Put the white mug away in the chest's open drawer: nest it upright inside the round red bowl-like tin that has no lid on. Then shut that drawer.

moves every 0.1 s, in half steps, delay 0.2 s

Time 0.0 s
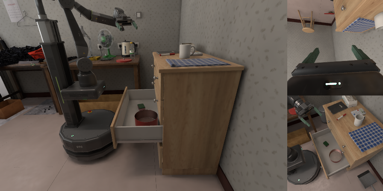C524 R479491521539549422590496543110e374444533

hold
R503500499503502499500
R510502499505506496500
R523504497511512493500
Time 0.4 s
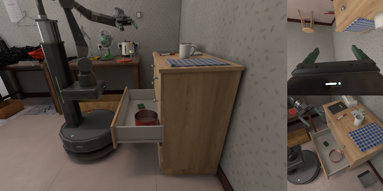C524 R479491521539550422590496543110e374444533

R538506495518518490500
R552510494525526485500
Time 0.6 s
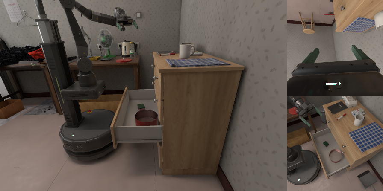C524 R480492521538551423591493540110e375444534

R566512495533532480500
R573512494537536477500
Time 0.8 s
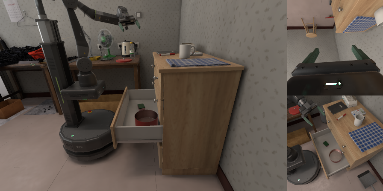C524 R485492520534555424594486531110e379444536

R576512494537538477500
R576514494537538477500
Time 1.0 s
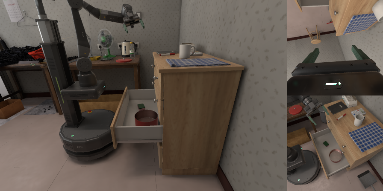C524 R493494519529563428595475516110e386444539

R577514495538538476500
R576514496538536476500
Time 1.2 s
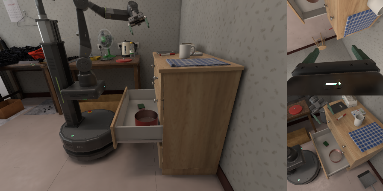C524 R501495518524570433594466498110e395445541

R576514496538536476500
R576512496538538476500
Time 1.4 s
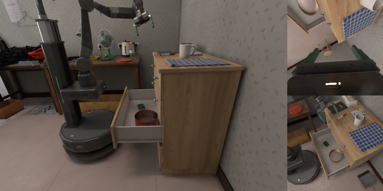C524 R510497518522577440589459479110e404447543

R579512496538538476500
R578514497538536476500
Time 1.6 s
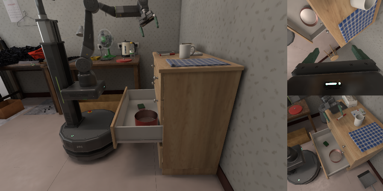C524 R518499517521583448581455461110e413449543

R578514497538536476500
R578514497538538476500
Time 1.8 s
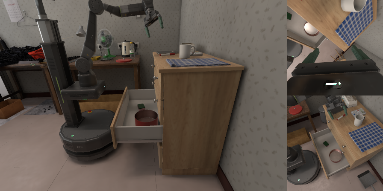C524 R527500517522588458570455444110e421452543

R579514496538538476500
R579514496538536476500
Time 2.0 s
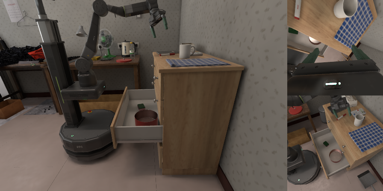C524 R536502517525591467557459429110e428455542

R578516497538536476500
R578518497537538477500
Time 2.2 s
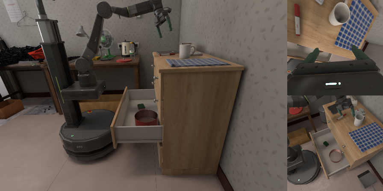C524 R545504516529593476542465416110e435459540

R578520497537536477500
R567522497534532478500
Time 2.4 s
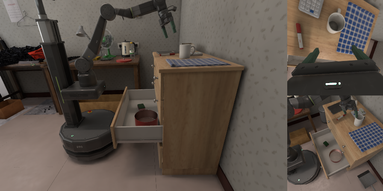C524 R554506516534593485527475407110e442463539

R552520498527528481500
R535516500520520486500
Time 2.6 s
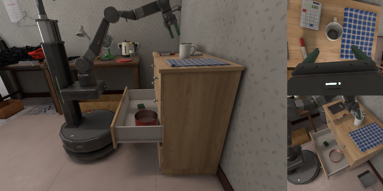C524 R562508515540591492512486402110e448467537

R522514502512512491500
R509508501508506495500
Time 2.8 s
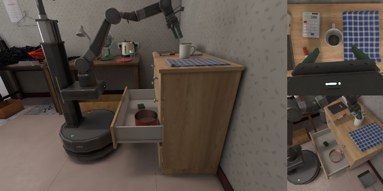C524 R567511515545589496502495400110e450470535

hold
hold
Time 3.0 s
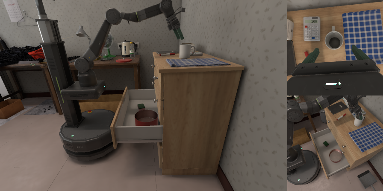C524 R570512515547588498498499400110e451470535

hold
hold
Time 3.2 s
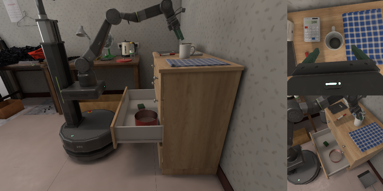C524 R570512515547588499497500400110e452470534

hold
R497498501
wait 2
R502506501
R508516502
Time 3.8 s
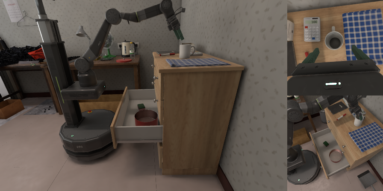C524 R570512515547588499498500400110e451470534

R519534504
R527548505
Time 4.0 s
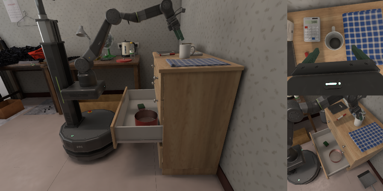C524 R570513515547588499498500400110e452471534

R531558502
R531560502
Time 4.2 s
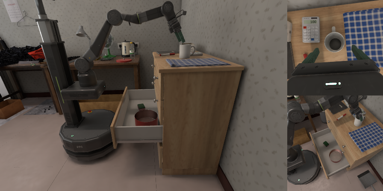C524 R573518516547588499498500400110e453472535

R528552500
R521540501
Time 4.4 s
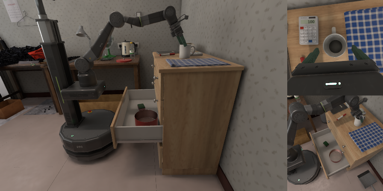C524 R576524516547588499498500400110e457475535

R514528499
R509520501
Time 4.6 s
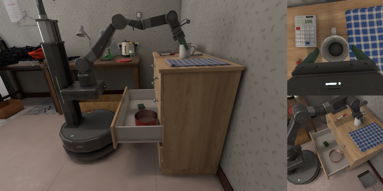C524 R579530516547588499498500400110e460479535

R504510500
hold
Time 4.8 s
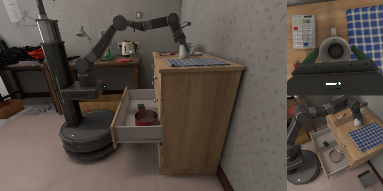C524 R581533516547588499498500400110e462481535

hold
R497498501500500500460
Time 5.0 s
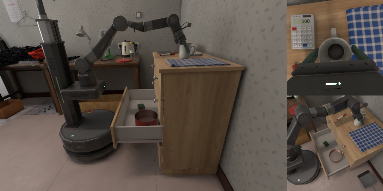C524 R582534516547588499498500400110e463482535

R497498501500500500460
R497498501500500500460
hold
R498498499500500500460
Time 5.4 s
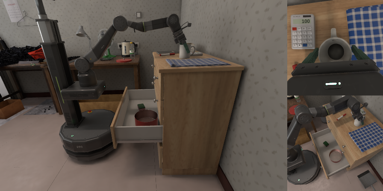C524 R581534516547588499498500400110e463482535

R498498499500500500460
R498498499500500500490
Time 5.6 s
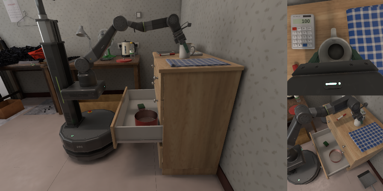C524 R581534516547588499498500400077e463482535

R498498499498500499490
R498498499498500499490
hold
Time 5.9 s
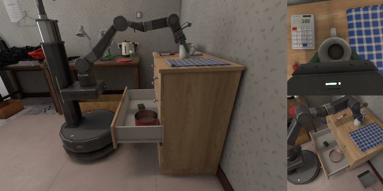C524 R581534516547588499498500400077e463482535

hold
hold
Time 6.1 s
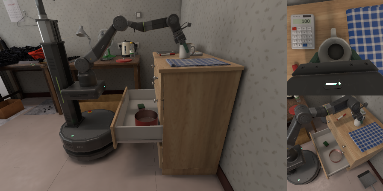C524 R581534516547588499498500400078e463482535

hold
R495486501
R490472501
R476444502501500498500
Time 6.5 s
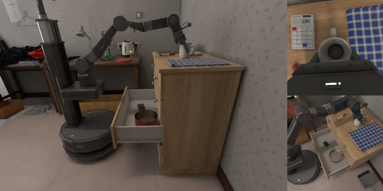C524 R581534516547588499498500400078e463482535

R457428498
R429434495
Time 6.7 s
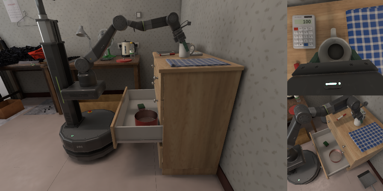C524 R580531516547588499498500400078e462481535

R405456493500502500500
R391476492
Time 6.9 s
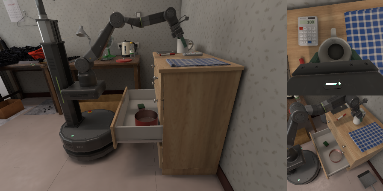C524 R575523516548588499498500400078e457476535

R388492490499502502500
R388498490499502502500
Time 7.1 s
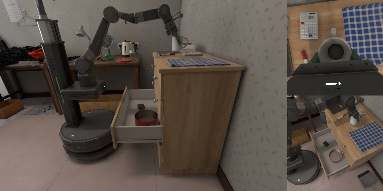C524 R564519515548588499497500400078e448467535

R386498489500502500500
R385496490500504500500
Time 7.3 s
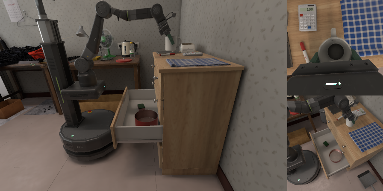C524 R552519514548588498496500400078e436459534

R387496491
R388500490
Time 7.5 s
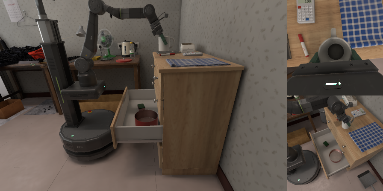C524 R539519513548588498495500400078e425453534

R389506488502504501500
R390520489
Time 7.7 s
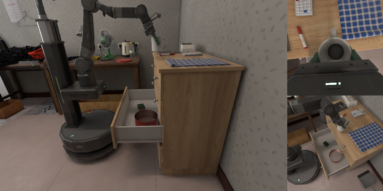C524 R527519512548588497494500400078e414449535

R396534488499504502500
R408554487499504502500
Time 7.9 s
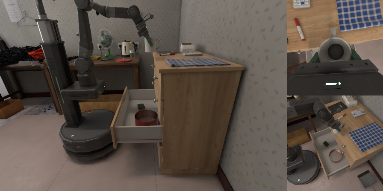C524 R515520510548588497493501400078e403446535

R419570487500506500500
R438586487
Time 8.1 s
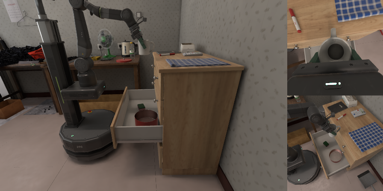C524 R504525509548588496491500400078e394445535

R458598489499504502500
R476606490
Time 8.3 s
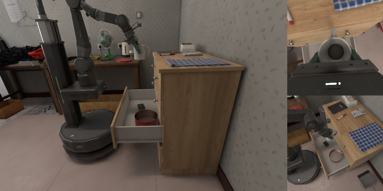C524 R496534508548588495489500401078e388444536

R487608490500502500500
R493608491500502500500
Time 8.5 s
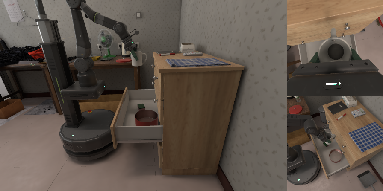C524 R493545507547588494488500401078e390444535

R498608492500504500500
R498608492
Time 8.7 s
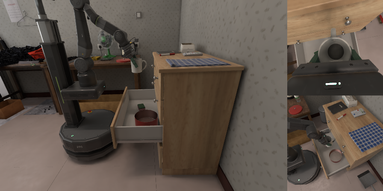C524 R492557505547588494488500401078e396445534

R498608492500502500500
R498608492500502500500
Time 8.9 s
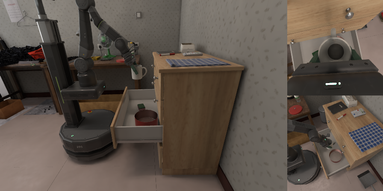C524 R492570505547588493486500401078e406447533

R498608492500502500500
R500608493500502500500
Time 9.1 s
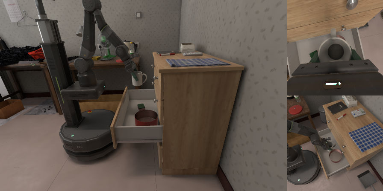C524 R492582504547588493485500401078e417450531

R501608491500502500500
R503608490500502500500
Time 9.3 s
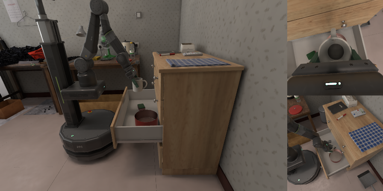C524 R492594503547588493485500401078e430456529

R509606493
R517606494
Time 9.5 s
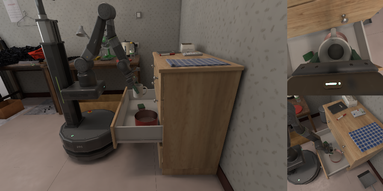C524 R492606502547588492484500401078e442464526

R525602496
R529592498
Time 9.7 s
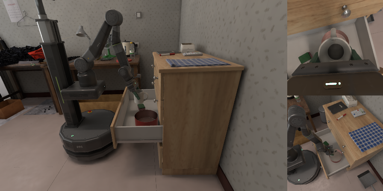C524 R494618501547588492484500401078e454474524

R531578499
R526554499
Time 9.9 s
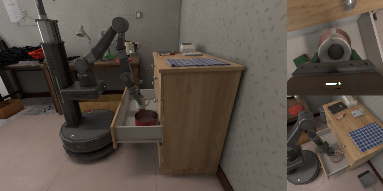C524 R497630500547588492484500401078e464485522

R516530500
R506510501
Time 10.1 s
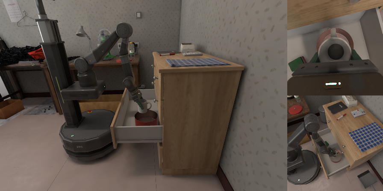C524 R500638500547588492484500401078e470494522

hold
hold
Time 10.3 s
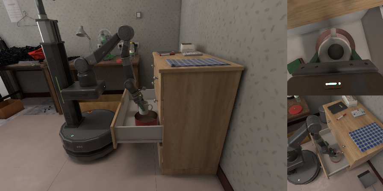C524 R502641500547588492484500401078e473498521

hold
R504506500
R511520502500498500500
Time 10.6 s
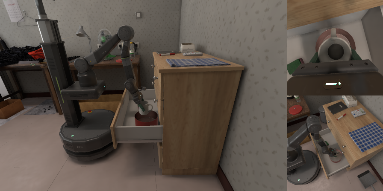C524 R502641500547588492484500401078e473498522

R513540501
R513558501
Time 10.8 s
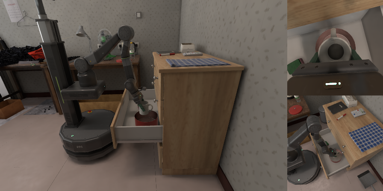C524 R502641500547588492484500401078e473499522

R508568502
R502568501
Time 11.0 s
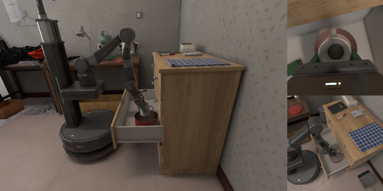C524 R504646500547588493485500401078e476503521

R497558501
R497546501
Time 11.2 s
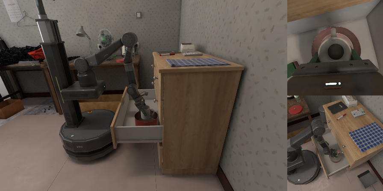C524 R505654501547588493485500401078e479511521

R499532502
R500522500
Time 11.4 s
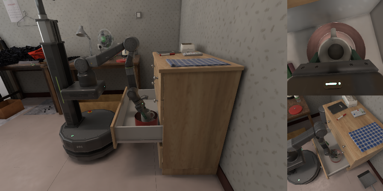C524 R505661501547588493485500401078e482518521

R498514499
R500508500
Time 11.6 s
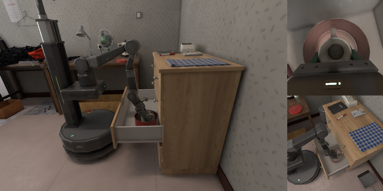C524 R505665501547588493485500401078e483522521

R499504502
hold
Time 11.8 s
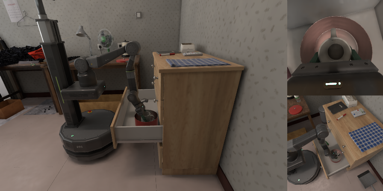C524 R505667501547588493485500401078e484524520

hold
R500498500
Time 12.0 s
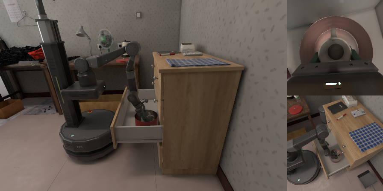C524 R505667501547588493485500401078e484524520

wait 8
R500498500500500500525
hold
hold
hold
hold
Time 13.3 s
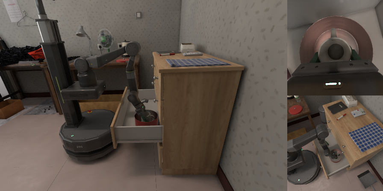C524 R505667501547588493485500401078e484524520

hold
hold
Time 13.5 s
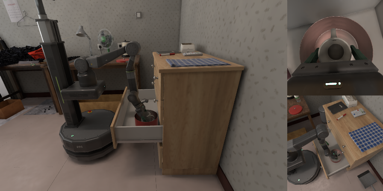C524 R506667501547588493485500401103e484524520

hold
R493490500
R487476502
R479452504
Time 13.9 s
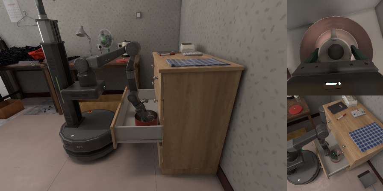C524 R506667501547588493485500401103e484524520

R472428504
R469410505
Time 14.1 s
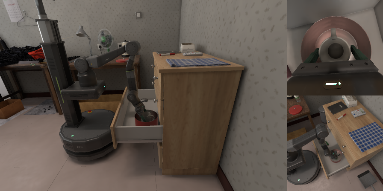C524 R504665501547588493485500401103e483522520

R467400504500500500478
R462398501499502502500
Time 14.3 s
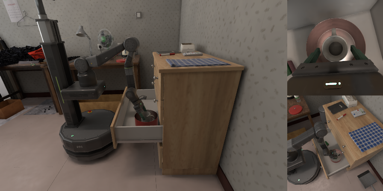C524 R501657501547588493485500401103e481515521

R454404491501504503460
R436424479501508503460
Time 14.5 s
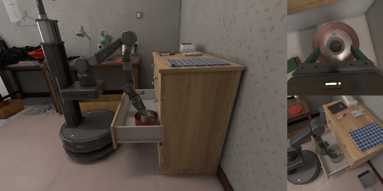C524 R498647502547588493485500401103e476504521

R418448466501512503460
R407474457501516503460
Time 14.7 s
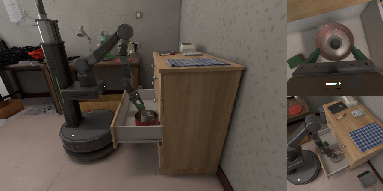C524 R493636501546588492483500401103e470493521

R402490449501520503460
R401498447501522503460
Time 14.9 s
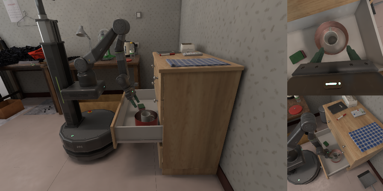C524 R484630497545589490479500402065e465487518

R400500448501524503460
R400500448501526503460
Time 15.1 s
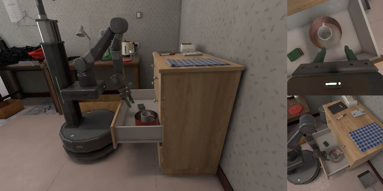C524 R474629492543589488472500404063e462486512

R399500447499528502460
R399504447499530502475
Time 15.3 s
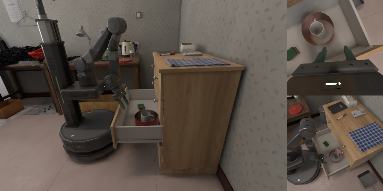C524 R463629486541590485463501407046e461487504

R404514450501530503500
R424544460501526503500
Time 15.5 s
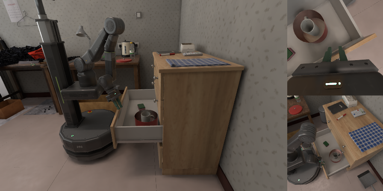C524 R452629481539590480454501411023e458488496

R447574471499520502500
R479584485
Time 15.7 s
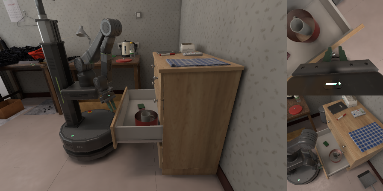C524 R441630475536590477444501417013e454491486

R502576497
R517550503500496500500
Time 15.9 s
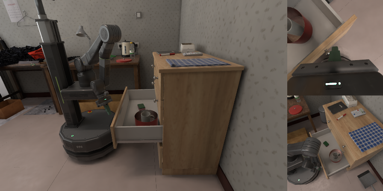C524 R435638472533591474438500422000e455502477

R522522502500494500500
R515504502
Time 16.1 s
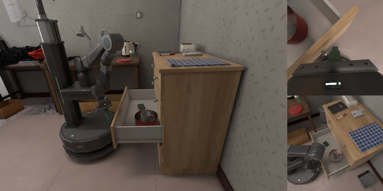C524 R435647471533591473437500422000e459513473

hold
R500498500
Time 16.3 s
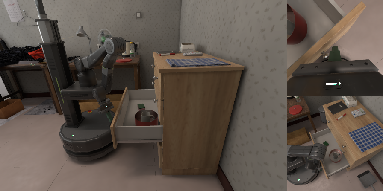C524 R438650471533591474439500421000e461515474

hold
hold
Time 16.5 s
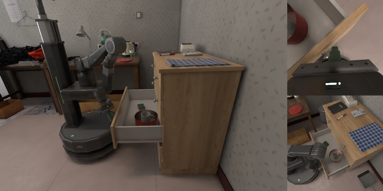C524 R439650471533591474439500421000e461515475

hold
R508498502500498500500
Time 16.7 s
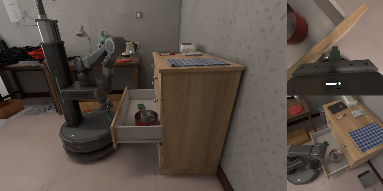C524 R439650471533591474439500421000e461515475

R518498501500496500500
R525500501498494499500
R532500500498492496500
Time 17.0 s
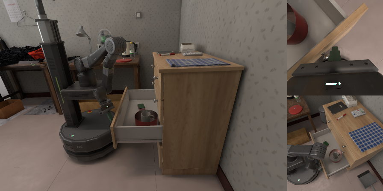C524 R439650471533591475440500420000e461515475

R550500502497486494500
R573500501494482490500
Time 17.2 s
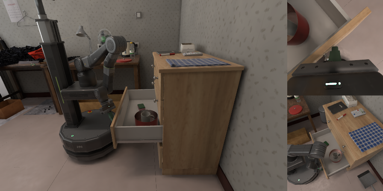C524 R441650471533591475441500419000e462514476

R596500503494478487500
R612500503495474485500
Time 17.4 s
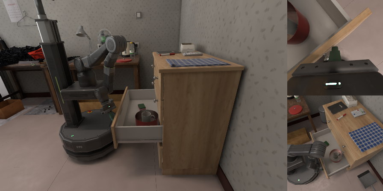C524 R444650471535591476444499417000e463513478

R624500506496472484500
R626500507494472483500
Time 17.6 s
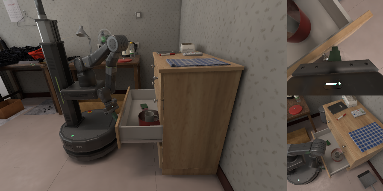C524 R451650471539589476449499414000e465513481

R627500510494472483500
R624500510497474482500
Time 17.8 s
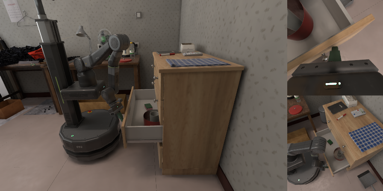C524 R463650470544587478456499410000e467512485

R624500510498474483500
R625500513498474483500
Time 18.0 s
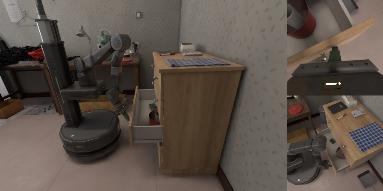C524 R475650470550584479464499407000e469512488

R625500513497476482500
R621500515498476483500
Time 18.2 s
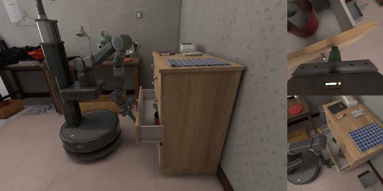C524 R486650470556581482471499404000e470512490

R609500516500478484500
R596500515499482486500
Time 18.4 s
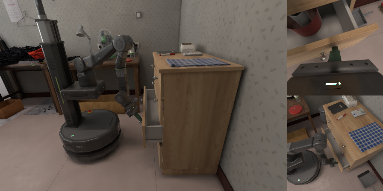C524 R497650470561578485477499403000e471514492

R578500513500486488500
R566500514501488491500
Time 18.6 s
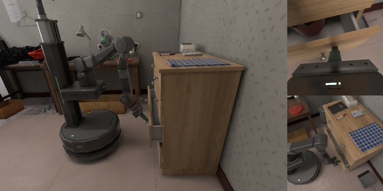C524 R508650470565575489484500401000e473516493

R555500514501488491500
R547500514
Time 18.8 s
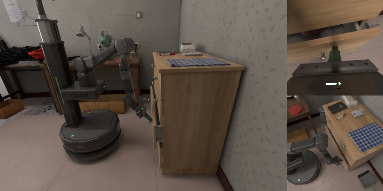C524 R515650470568573491487499401000e473518493

R543498509500492493500
R542498508
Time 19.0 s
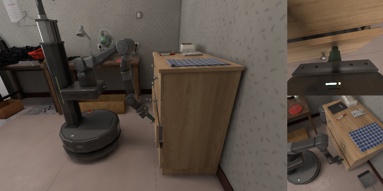C524 R519651471569572493490500400000e474519494

R540498507500494496500
R537498508
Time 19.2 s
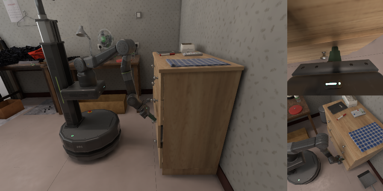C524 R522651471570571494492500400000e474520494

R529496506500496496500
hold
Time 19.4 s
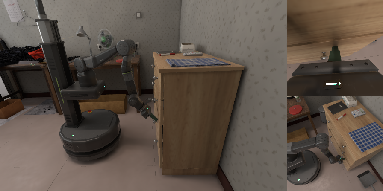C524 R524651471570571495493500400000e475520494

hold
R516496505
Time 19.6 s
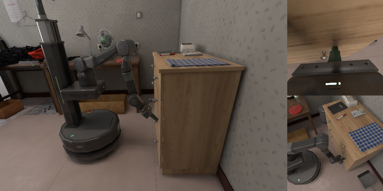C524 R525651471570571495493500400000e475520494

R501496505500498496540
R474492505500498496540
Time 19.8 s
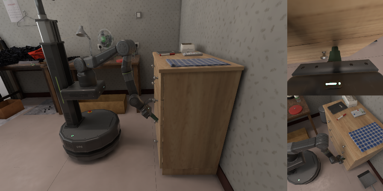C524 R525651471570571495493500400000e475520494

R441488505499498497540
R417474500499500497540
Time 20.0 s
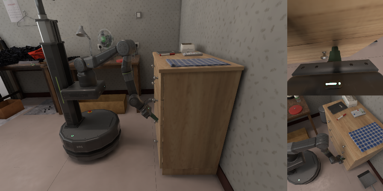C524 R524650472571570496494500400000e475520494

R409462497501500498540
R417458500500500500540
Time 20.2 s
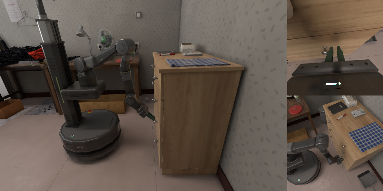C524 R517649473571570496494500400023e474519493

R432462502500500500540
R456472504500500500537
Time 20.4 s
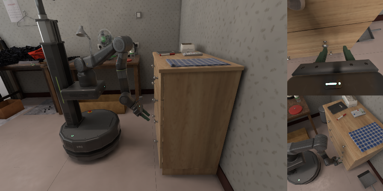C524 R507644472572570496494500400062e470514489

R473482503
hold
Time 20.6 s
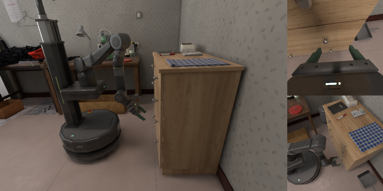C524 R500641472572570496494500400103e467510487

R496496500
hold
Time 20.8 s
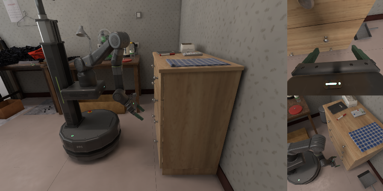C524 R498639472572570496494500400110e466508486

hold
hold
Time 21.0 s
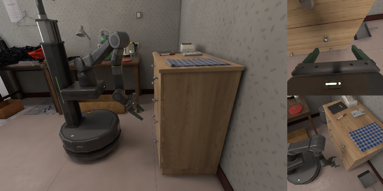C524 R498639472572570496494500400110e465508486

hold
hold
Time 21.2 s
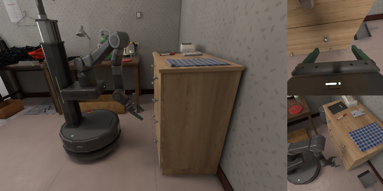C524 R498639472572570496494500400110e465508486

hold
hold
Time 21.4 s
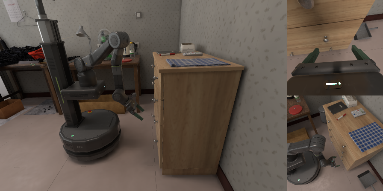C524 R498639472572570496494500400110e465508486

hold
hold
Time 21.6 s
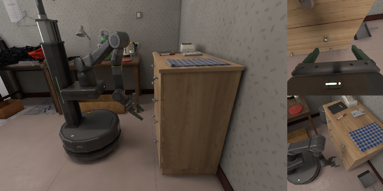C524 R498639472572570496494500400110e465508486

done
